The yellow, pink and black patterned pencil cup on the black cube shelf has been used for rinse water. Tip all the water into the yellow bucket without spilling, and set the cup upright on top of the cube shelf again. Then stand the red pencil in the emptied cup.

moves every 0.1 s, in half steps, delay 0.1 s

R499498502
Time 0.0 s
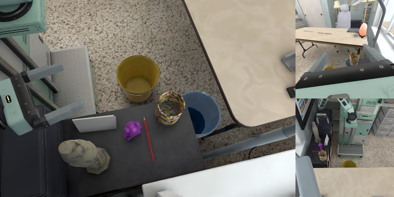C569 R466600300584516551554481418110e414520317

R499496504500498500500
R498494509499494502500
R498492517497486503500
R496488524497476505500
R496484532496468507500
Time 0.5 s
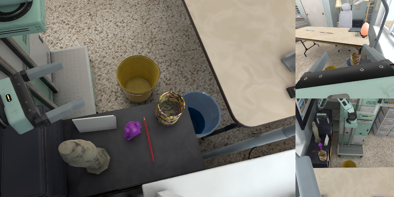C569 R466600301582518555557481420110e414519318

R497484536494464510500
R498484540494462510500
R498486540492460510500
R498490540490460511500
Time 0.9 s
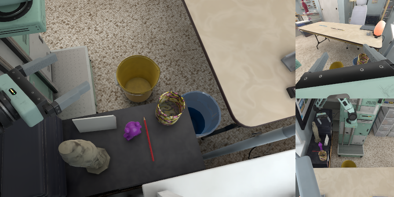C569 R465597308566524571575483437110e417518321

R499492537490460511500
R499494535488462511500
R501496535488462511500
R500498533486462510500
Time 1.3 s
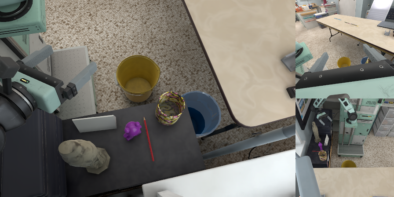C569 R465595315542534584591486461110e422517324

R502500532486462510500
R502502531486462508500
R504504530486460508500
R505506528485460506500
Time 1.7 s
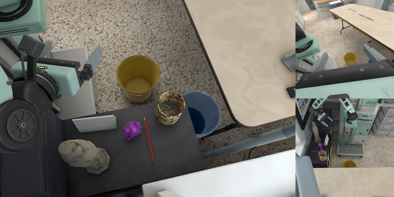C569 R466596321516544588599490487110e426516328

R505506528485462504500
R505508528485462504500
R507510525485460504500
R508512523485460504500
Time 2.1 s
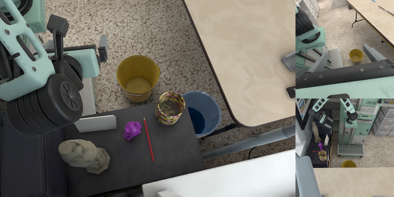C569 R467597326491553584599494515110e431515332

R510514522486460502500
R510514522487460499500
R512514522487460499500
R512516522488460501500
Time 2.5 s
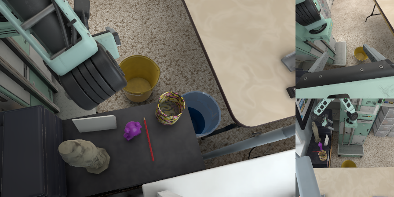C569 R469600330468560573591498542110e437515335

R513518519490460501500
R513518519492460500500
R515518519493458498500
R517520516494458500500
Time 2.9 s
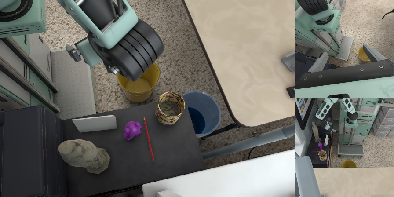C569 R472604334450565557576502565110e443517339

R519522516494458500500
R519522516496460501500e533516506
R516522514499460502500
R518524512499458502500
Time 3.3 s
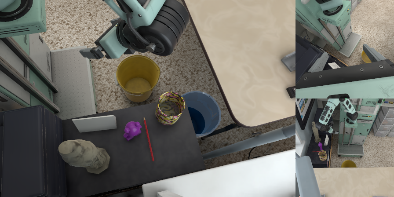C569 R476608337436567538554504584110e450519341

R520524511499458502500
R521524511499458504500
R521524511499458504500
R521524511499460502500
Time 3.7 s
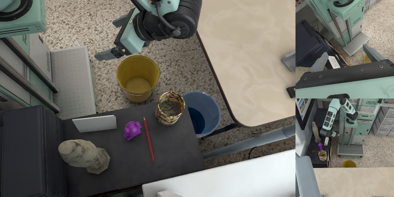C569 R480614339426565517527506596110e457524343

R521526509499458502500
R522528507499458504500
R524528506499458504500
R524528506499460502500
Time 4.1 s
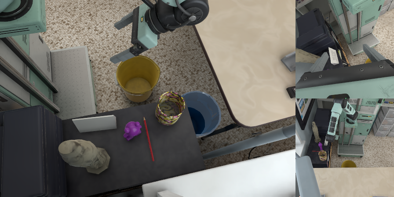C569 R485619341422563495499507600110e465528347

R524528506499458502500
R524528504499458502500
R526528504501458504500e525522516
R527528501501458502500e522522515
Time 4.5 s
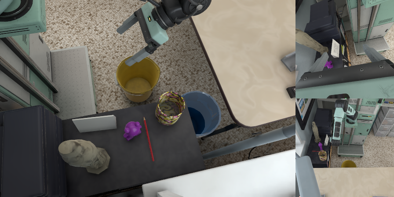C569 R490625341426561473470507595110e471532352

R527530499501458502500
R527528501499458502500
R527530499499458502500
R527528499501458502500
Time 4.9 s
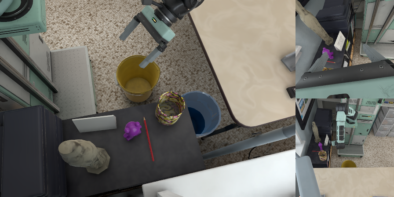C569 R496631341435559452444505583110e475537356

R528528497501458502500
R528528497501458502500
R528528497501458502500
R526528495501458502500e510510508
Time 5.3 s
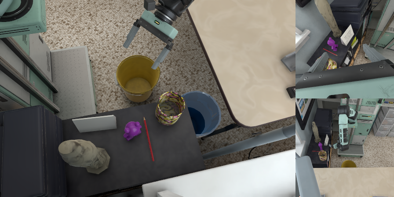C569 R502638341451558435423504563110e478539360

R528528495501458502500
R527528493501458502500
R528526495501458502500
R525526493501458502500
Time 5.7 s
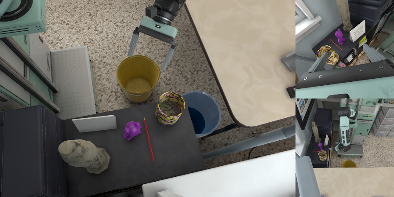C569 R508644339470558424408502538110e480541362

R525526492502460499500
R524526490502458499500
R524524490502458501500e500502494
R525522492501458502500e500502492
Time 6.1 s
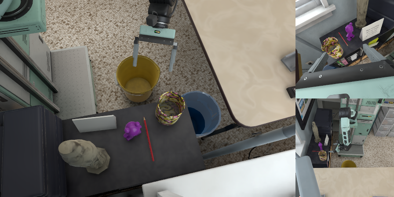C569 R514649337492558419401501510110e481542363

R524522490500458500500
R522522488502458499500
R521520486502458501500
R519518487502462501500
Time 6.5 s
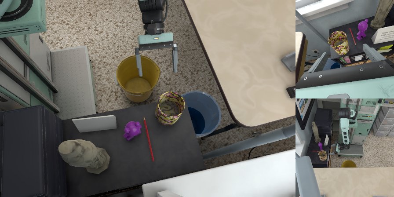C569 R519654335516559421402500481110e481542362

R515516488500466500500
R510510491500474500500
R507506494500480500500
R503502497502488499500
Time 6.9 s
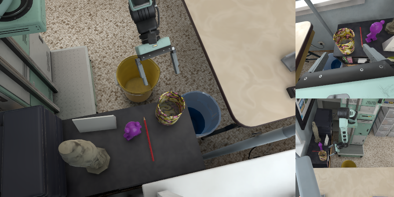C569 R523658333533559427409499458110e480542360

hold
hold
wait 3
R498496501
hold
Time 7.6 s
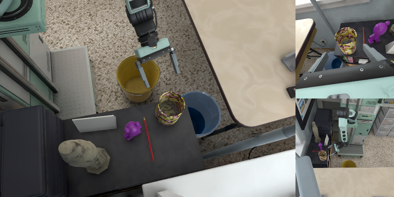C569 R523659332537560429411500454110e480542359

hold
hold
R499502496
R501506489e503510487
R506516476e507520480
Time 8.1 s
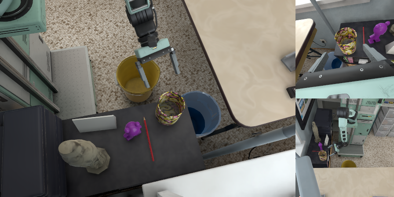C569 R523659332537560429411500454110e480542358

R511526464e512528474
R517534454e515536471
R518538450
R517538448
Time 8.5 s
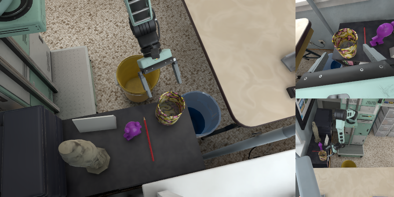C569 R526665324537560429411500454110e482547354

R516536448
R516534457
R513528464
R511520472
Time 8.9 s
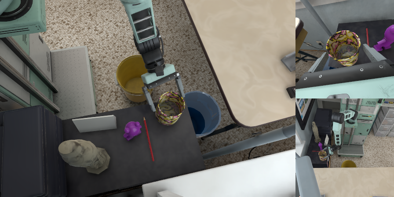C569 R530673314537560429411500454110e484555348

R509514479
R507508486
R502506491
hold
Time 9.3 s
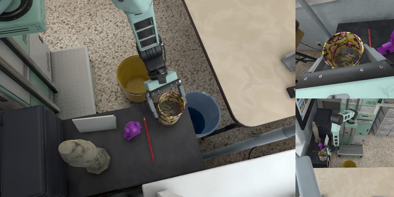C569 R532676310537560429411500454110e485559346

hold
hold
R501496502500500500460
R501496502500500500460
R498498501499500498460
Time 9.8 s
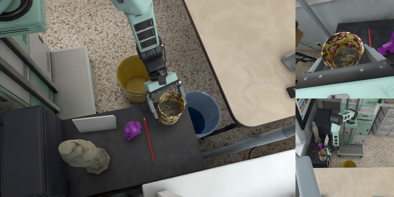C569 R532676310537560429411500454110e486559346

R498498501499500498460
R498498501500500500490
R498498501498500501490
R498496501498500501490
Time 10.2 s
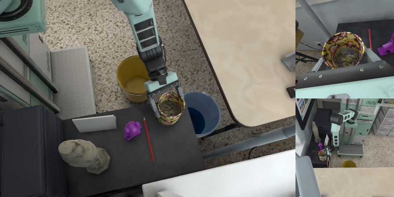C569 R532676310537560429411500454095e486559346

R498490501
R498482501
R499470502499500498500e489478497
R499464502
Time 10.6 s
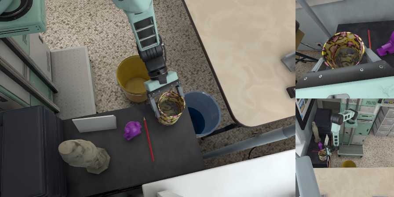C569 R532674310537560429411499454095e485558346

R498458501
R498464501
R498472501
R498484501
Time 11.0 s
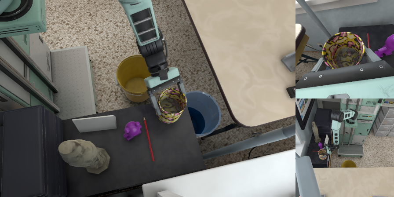C569 R532668310537560429411500454095e482552346

R498490501
hold
hold
hold
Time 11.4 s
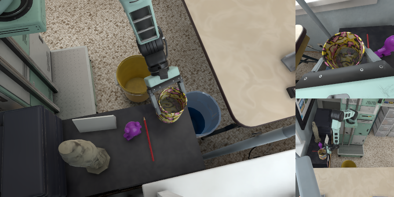C569 R532667310537560429411500454095e482551346

R494496508
R490496517
R484496533500498500500
R477496545500496500500
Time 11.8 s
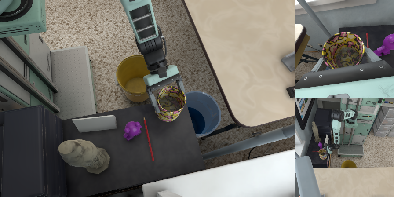C569 R531667312537560429411500454095e482551347

R467496562500494500500e501492520
R461496574500492500500
R455496588500492500500
R450496596500492500500
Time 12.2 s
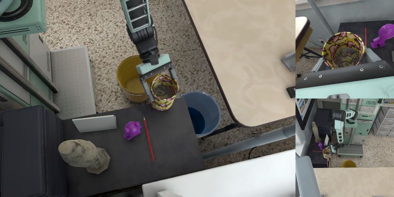C569 R524666324540560431414500450095e482549351

R449498598500492500500e511500549
R449502598500492500500e514510546
R448508596500490500500
R448514596500490500500
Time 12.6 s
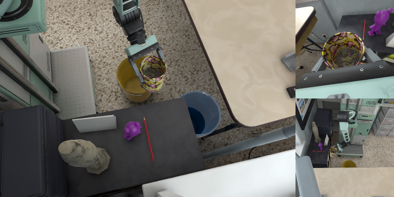C569 R515667344544560433417500445095e484549360

R450524594500488500500
R453534589498488501500
R454544584498486501500e529566563
R456550584500484500500e527574563
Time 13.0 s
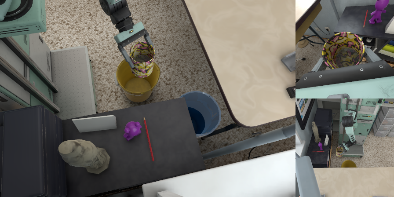C569 R505673362549560437422499438095e489555373

R456556586502482499500e524580568
R458556583500484500500e517582574
R456558584500484500500e511584576
R455556582500484500500e503584576
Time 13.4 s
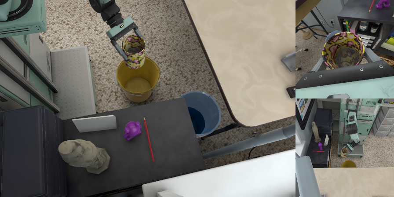C569 R497684379556560443429499429095e494571387

R458552577500484500500
R460550570500486500500
R468540558500488500500
R475530548500490500500
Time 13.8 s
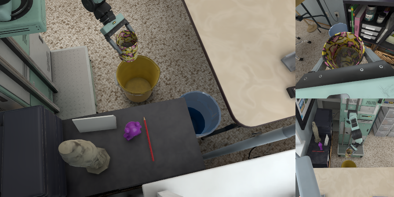C569 R489695393562560449437500422095e494587402

R484520533500492500500
R487512522
R492504510
hold
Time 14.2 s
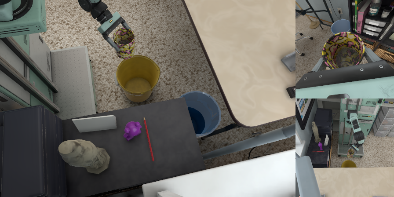C569 R486699400564560452440499420095e492593409

hold
hold
R500500500e504510493
R500510500e502516493
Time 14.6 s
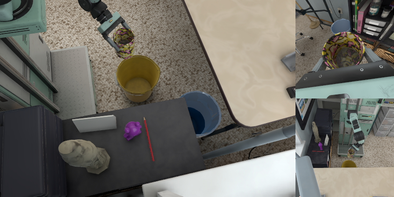C569 R486699400564560452440499420095e491593410

R498526501e501528498
R498540501e499540504
R498546501e499548502
R498540501e501540502
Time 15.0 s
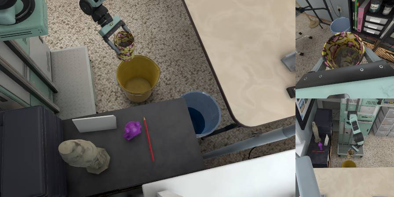C569 R486706400564560452440499420095e492599409

R498538501e501540502
R498540501e500542500
R498538501e500542500
R498540501e499544502
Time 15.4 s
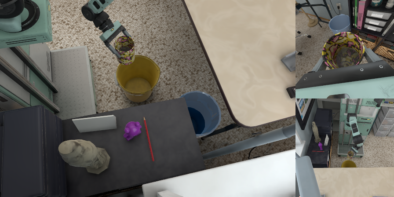C569 R486715400564560452440499420095e492608409

R498542501e500544500
R500538500e500540500
R500538500e500540500
R498540499e500542500
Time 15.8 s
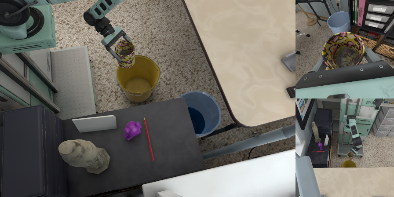C569 R486723400564560452440499420095e492616409

R498538499e500542500
R500530500e501534498
R498522501e501526498
R498508501e499512498
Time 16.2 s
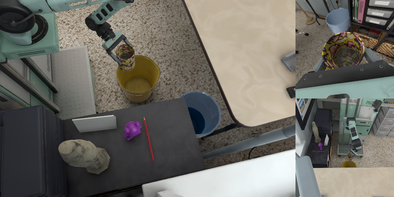C569 R486731400564560452440499420095e492624409

Re500502500
hold
hold
hold
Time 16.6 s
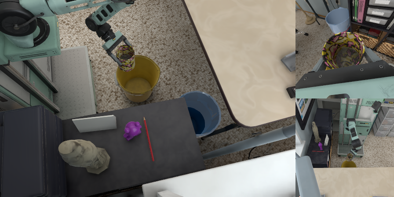C569 R486731400564560452440499420095e492626409

R498504501499498502500
R497508497498496507500
R498516494493492514500
R497524490489488521500
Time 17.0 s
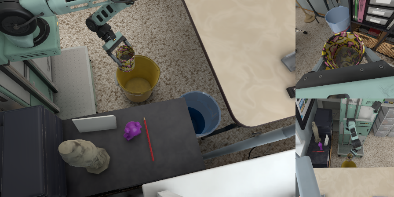C569 R486733399563561452442497419095e492626408

R497532488486484526500
R496538485483482529500
R498540486481482532500
R500538485479482532500
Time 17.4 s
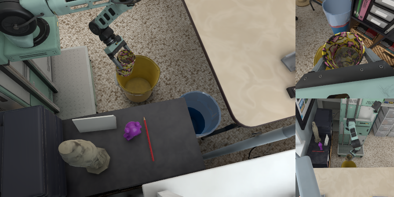C569 R485740397556567452454478414095e492627408

R501536487479482530500
R503536487479482530500e501516496
R505536488478482528500e499522498
R505536486476480529500e497522505
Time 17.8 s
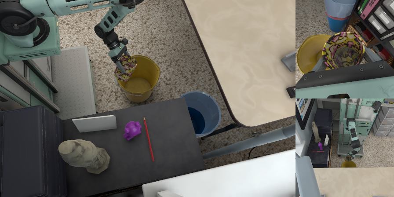C569 R486748394547571448472457414095e492629408

R506536490476480527500e493526514
R508536490474482527500
R510534491474482525500
R510534491474482525500
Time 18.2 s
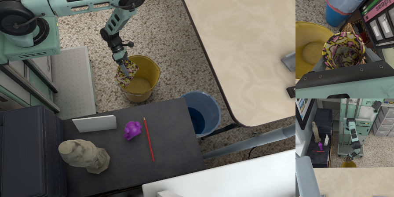C569 R488756392541570442493439421095e491635409

R511532495475482523500
R511532495474484521500
R512526497476484519500
R510520497477486516500
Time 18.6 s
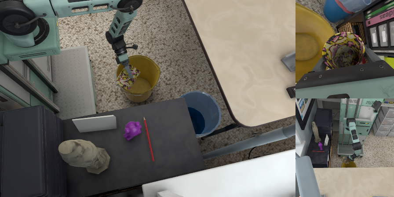C569 R490763390537565434512426434095e489642413

R508512500479486516500e490530509
R509504502479486514500
R508498500477488514500
R509492502476488512500
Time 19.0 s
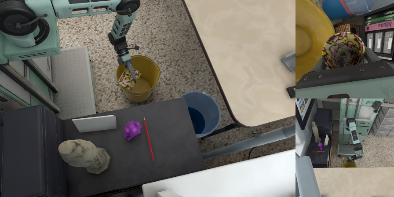C569 R492765390537559428526419447095e486648416

R507488504476488512500
R506486507476488512500
R506486507476492512500
R506486507476496512500
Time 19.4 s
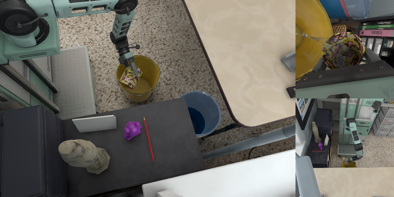C569 R494764391538550422537415463095e483651420

R504486507476498512500
R503486510474498513500
R503486510472498513500
R504486509472500511500
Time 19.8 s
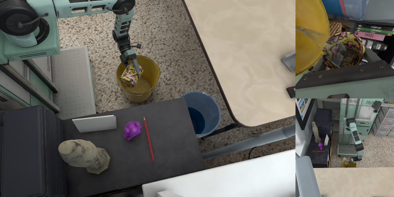C569 R495761393535540415546414479095e481655423

R504488509474500511500
R505488511474500513500e483534505
R505490511474500513500
R505490511474500513500
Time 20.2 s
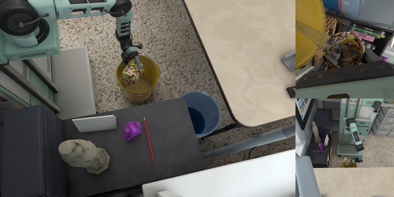C569 R496759395532527409553416494095e477661425

R505492511476500510500
R504492509480500509500
R504494507485500506500
R501496504491498504500
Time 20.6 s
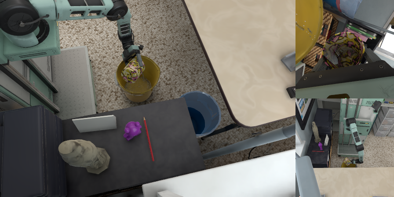C569 R497758397530515406560420507095e472668426

hold
hold
hold
hold
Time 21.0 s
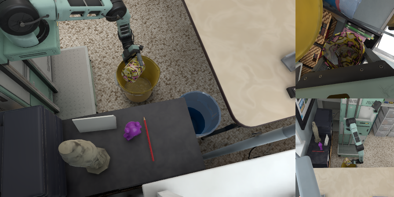C569 R497758397531513406561421509095e471670427

hold
hold
hold
hold
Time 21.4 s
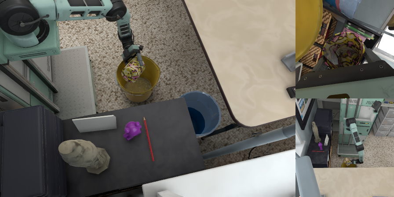C569 R497758397531513406561421509095e471670426

hold
hold
hold
hold
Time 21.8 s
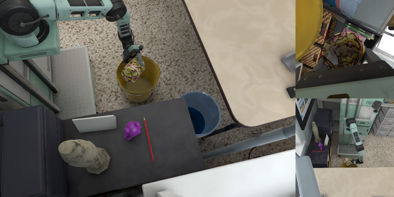C569 R497758397531513406561421509095e471670426

hold
hold
hold
hold
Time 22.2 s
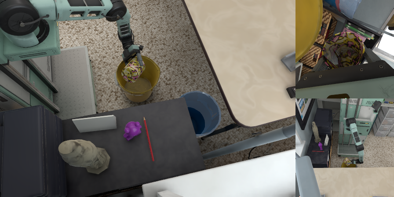C569 R497758397531513406561421509095e471670426

hold
hold
hold
hold
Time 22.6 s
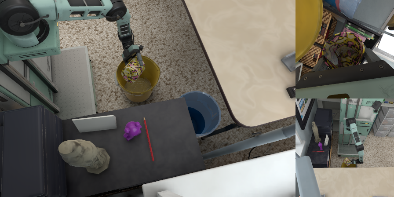C569 R497758397531513406561421509095e471670426

hold
hold
hold
hold
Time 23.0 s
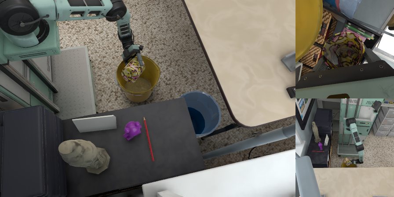C569 R497758397531513406561421509095e471670426

hold
hold
hold
hold
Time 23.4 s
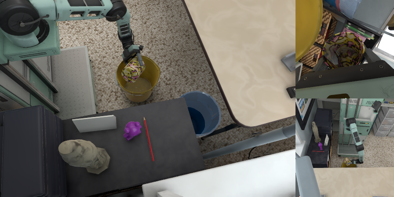C569 R497758397531513406561421509095e471670426

hold
hold
hold
hold
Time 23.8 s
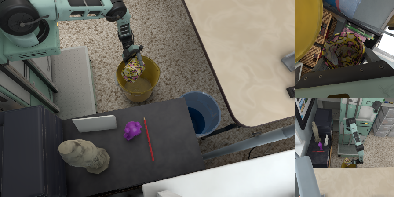C569 R497758397531513406561421509095e471670426

hold
hold
R498494501501502496500
R496490499504504493500
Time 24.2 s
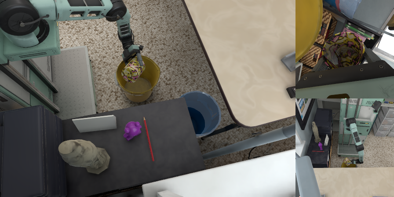C569 R497758397531513406561421509095e471670426

R491484496509508485500
R486480495513510478500
R484474494515512471500
R482470492517512469500
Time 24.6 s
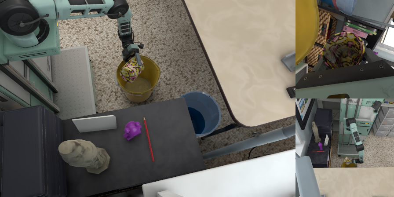C569 R495755396528516405551414500095e473666427

R482466492518514466500e529448491
R483462490520514466500
R484454488520516466500
R486448487518514466500
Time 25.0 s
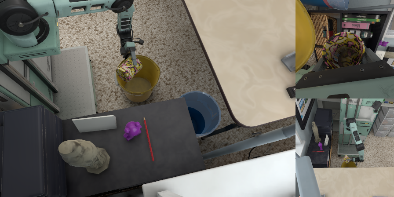C569 R492749394523523406529406484095e479655425

R490440484518514466500
R491436482518514466500
R493434479519516468500e525412477
R494432479520516466500e522410474
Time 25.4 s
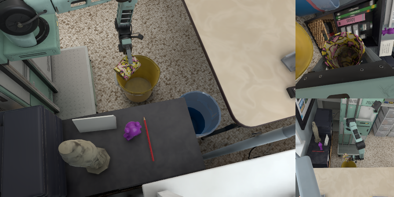C569 R490737391521531407504405470095e484639424

R503426472520514466500
R512420466518514466500
R522416459518514466500
R529412453518514466500e507390447
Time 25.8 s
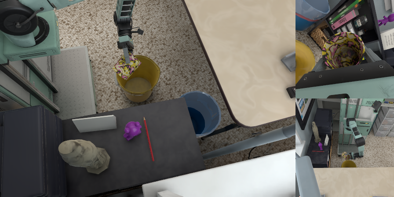C569 R491722385520539410479412457095e487620418

R534410450518514466500
R534408450519514468500
R534406450520514466500
R534406450520514466500
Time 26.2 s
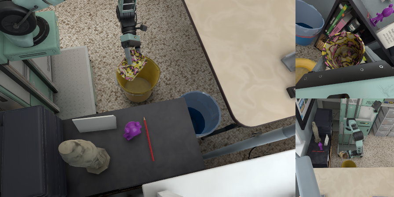C569 R498705375521547414456426449095e487598407

R536406449518514466500e466396434
R536406449518514466500e460400432
R536406449518514466500
R536408449518514466500
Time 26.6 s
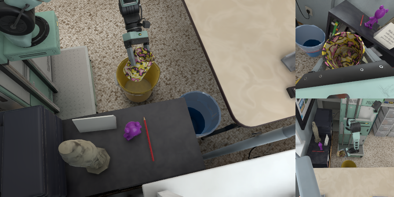C569 R505687365525553419435447446095e481576394

R538412447518514466500
R537420443519514468500
R542438431519512468500
R545458420517512471500
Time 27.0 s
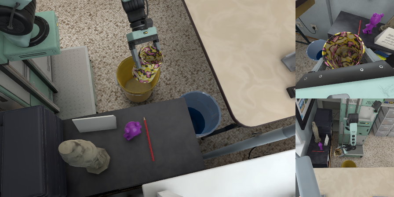C569 R513670354529557423420470447095e469559383

R546480407516510473500e487488441
R551494400514510474500e498502438
R548502399511508479500
R548504399508506483500
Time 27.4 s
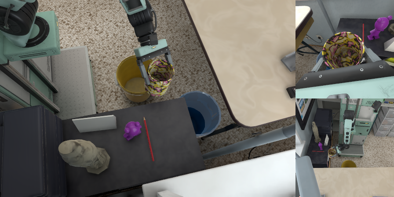C569 R523667335535559427413491452095e465555372

R545504402505504488500
R542506408504502493500
R539510420
R532516432
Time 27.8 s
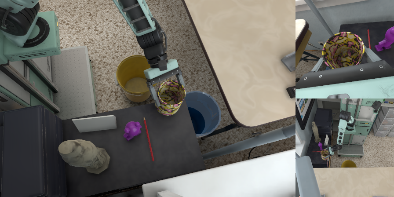C569 R533668316537560429411500454095e468559362

R522522451
R514526465e520528472
R508524482
R503520489
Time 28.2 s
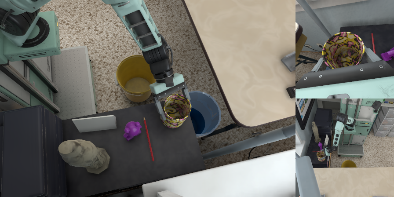C569 R537673306537560429411500454095e472564356

R501512498
R500506500500500500515
hold
hold
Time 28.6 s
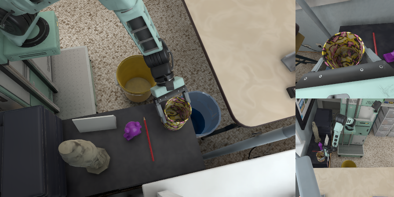C569 R538676305537560429411500454095e474567354

hold
hold
hold
hold
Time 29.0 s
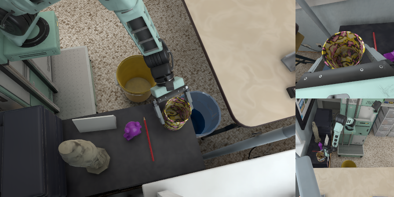C569 R538676305537560429411500454110e474567354

hold
R494492508
R490484517
R482470534
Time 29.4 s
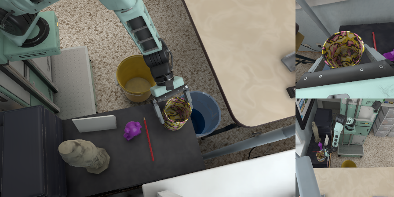C569 R537676306537560429411499454110e474567355

R475458548
R466448560
R463446563500502500460
R456460555500504500460
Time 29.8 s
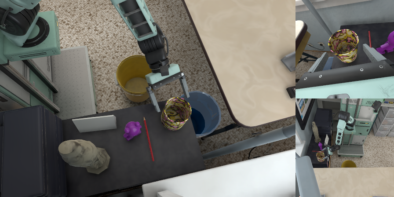C569 R532668316537560429412500453110e469560360

R452480537500508500460
R445512510502514501500
R441534488502518501500
R437554473502520501460e523524477
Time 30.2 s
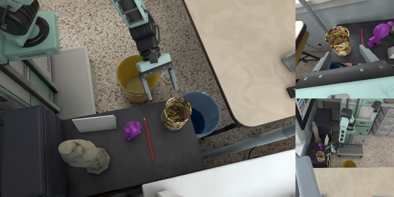C569 R522666321532561427409500460074e464554365

R436560467502520501460
R440560468504520501476
R447552472504516501500
R461536479502512499500
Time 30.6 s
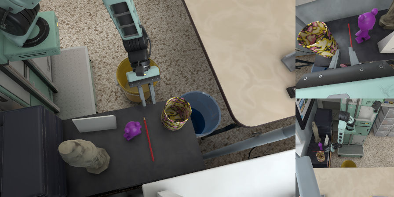C569 R511678315522562425404500472026e469560360

R474522486500508500500
R488510495500504500500
hold
hold
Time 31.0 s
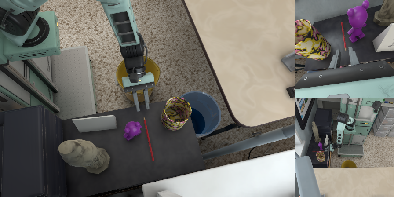C569 R506682312518563424403500477026e471563358

hold
R499500498
R500504492
R501512481
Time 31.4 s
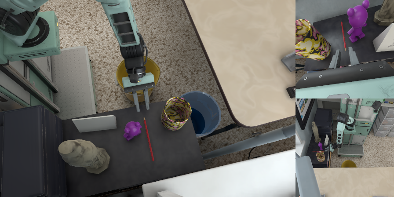C569 R506683312518563424403500477026e472564358

R504520474500502500500
R506526467
R506526467
R505522470
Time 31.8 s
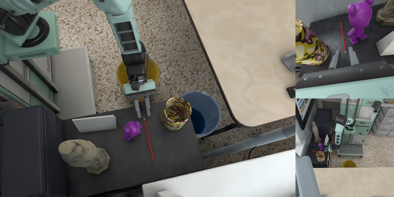C569 R508687306517563424403500478026e474567355

R504520476
R504514483
R501510487
R500504492
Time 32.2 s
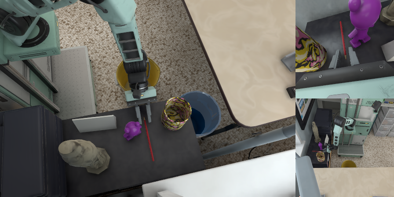C569 R509691302517563424403500478026e476572352

R498504494
R499500498
hold
R500498500500500500474
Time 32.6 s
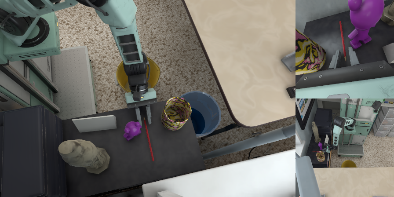C569 R509692301517563424403500478026e477573351

R498498501
hold
hold
hold
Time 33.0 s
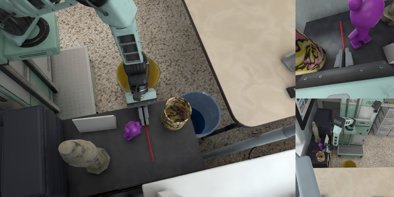C569 R509692301517563424403500478006e477573351

hold
hold
R499492502
R499486502
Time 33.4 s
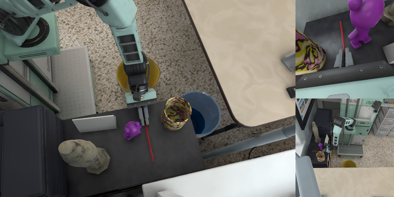C569 R509692301517563424403500478006e477573351

R499478502
R498470501
R500464500
R500466500
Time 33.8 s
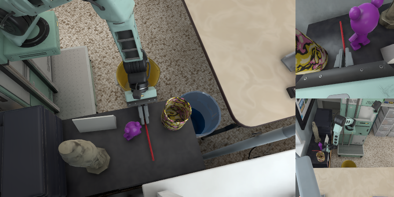C569 R509688301517563424403500478006e475570352

R498472501
R498482501
hold
hold
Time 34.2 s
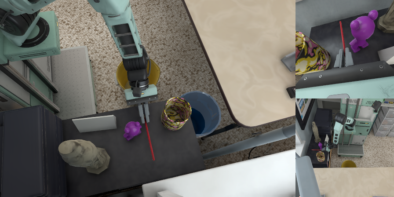C569 R509683301517563424403500478006e472566353

hold
R498486501e491492496
R499472502501502498500e481480499
R499450502505506495500e464462503
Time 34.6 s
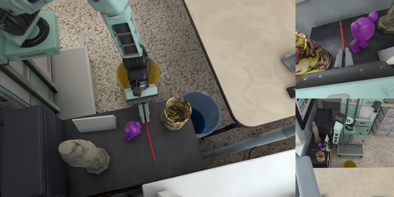C569 R509682301517563424403500478006e471565353

R499432502508508492500
R496418501513514486500
R499412502516518481500
R501410504521522478500
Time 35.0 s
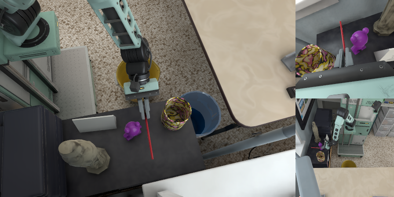C569 R508669301516567427401508485006e462556354

R502414506523522477500
R502426506523524477500
R506436509523524477500
R511446512523524477500
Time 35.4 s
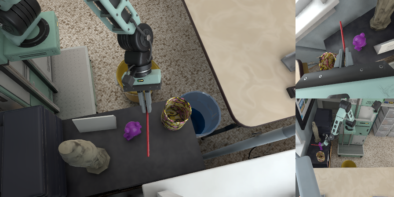C569 R509653302517575436403524503006e447545357

R516454514523524477500
R519458516523522476500
R521460517523522476500
R522462519523522477500
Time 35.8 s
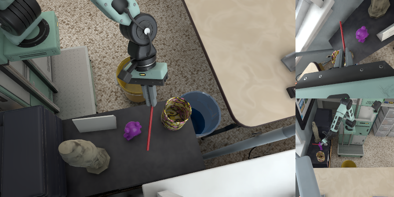C569 R513644305520581445410537523006e440541357

R526462520523524477500
R528466522523524477500
R530468521523524477500
R531472523523524476500
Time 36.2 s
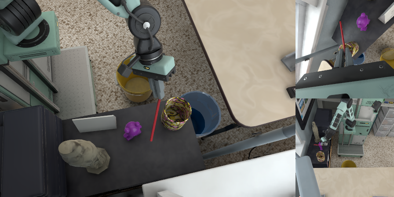C569 R518637309525586455422545544006e436540357

R531474523523524476500
R531476525523522476500
R531476523523522477500
R530476521523524477500
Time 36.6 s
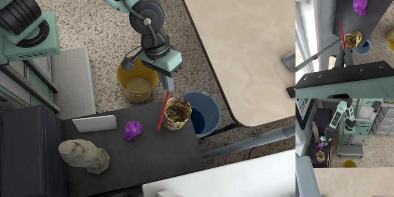C569 R525632313533588464439548563006e435539356

R530478521523524477500
R528480522523522476500
R526482520523522476500
R523486517523524476500
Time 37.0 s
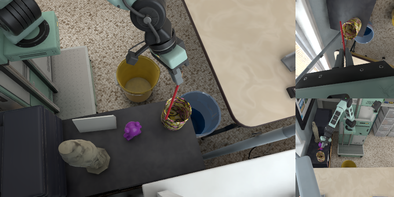C569 R531629317541587472458545579006e434539356

R522488515523524476500
R520492513523522476500
R516496512523522477500
R511500510522520480500
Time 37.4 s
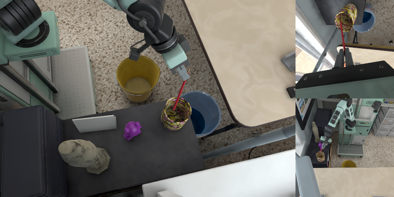C569 R536627320551583478478537590006e433539356

R508500506518518481500
R503500505513514486500
R501498504508508492500
R501498502
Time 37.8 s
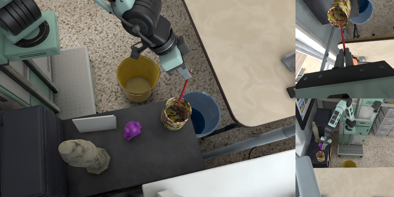C569 R537627321558579481493528596006e432539355

hold
hold
hold
R498506501
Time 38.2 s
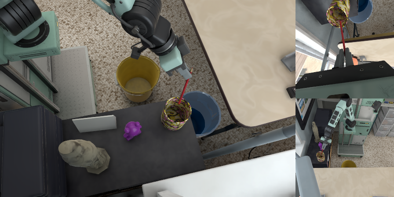C569 R538627321558579482494527596006e432539355

R498516499
R498532499
R498546499
R498562499
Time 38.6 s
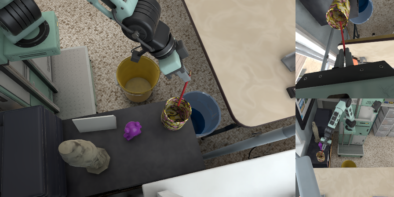C569 R537632321558579482494527596006e434540354

R497570497499500498500
R497572495
R497568495
R497560495
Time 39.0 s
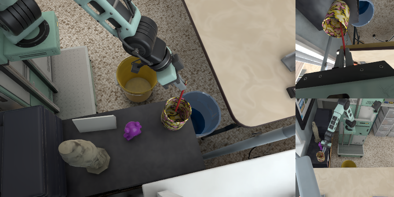C569 R537646320559579482494527596006e441543351

R497552497
R497538495
R497526497
R497514497
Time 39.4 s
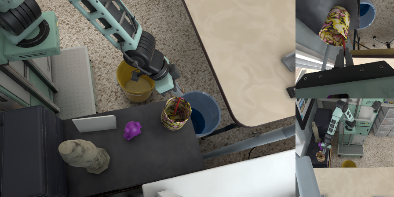C569 R537656318559579482494527596006e447547348

R498508499
hold
hold
hold
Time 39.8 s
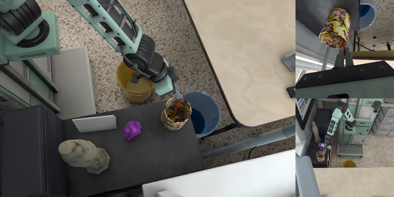C569 R537658318559579482494527596006e448548347

R499496502500500500524
hold
hold
hold
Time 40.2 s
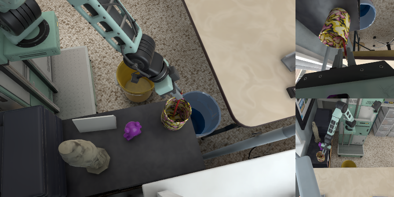C569 R537658318559579482494527596028e448548348

R498498501
hold
R496494501
R491486504
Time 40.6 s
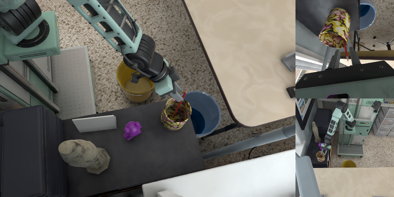C569 R537658318559579482494527596030e448548348

R479472507
R468458510
R456442513
R449430517
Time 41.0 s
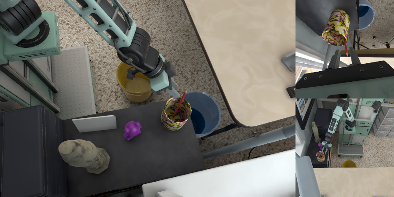C569 R533652319559579482494527596030e443545349

R446428516
R450436515
R462450512
R473464509
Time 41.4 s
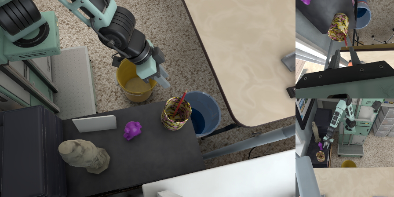C569 R523639322559579481494527596030e428538353

R485478506
R493490504
hold
hold
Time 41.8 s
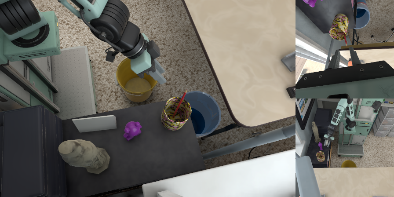C569 R520635323559579482494527596030e422536356

hold
hold
hold
hold
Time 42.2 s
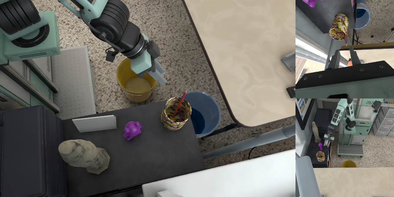C569 R520635323559579482494527596030e422536355

hold
hold
hold
hold
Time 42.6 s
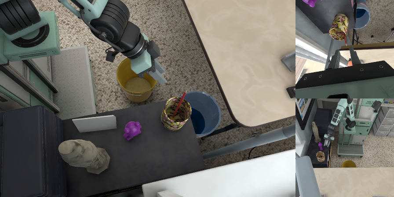C569 R520635323559579482494527596030e422536355

hold
hold
hold
hold
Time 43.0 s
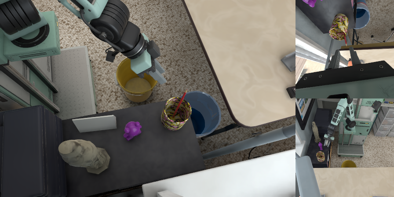C569 R520635323559579482494527596030e422536355

hold
hold
hold
hold
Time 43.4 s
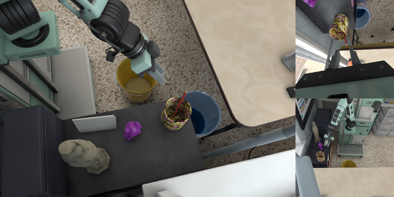C569 R520635323559579482494527596030e422536355

done
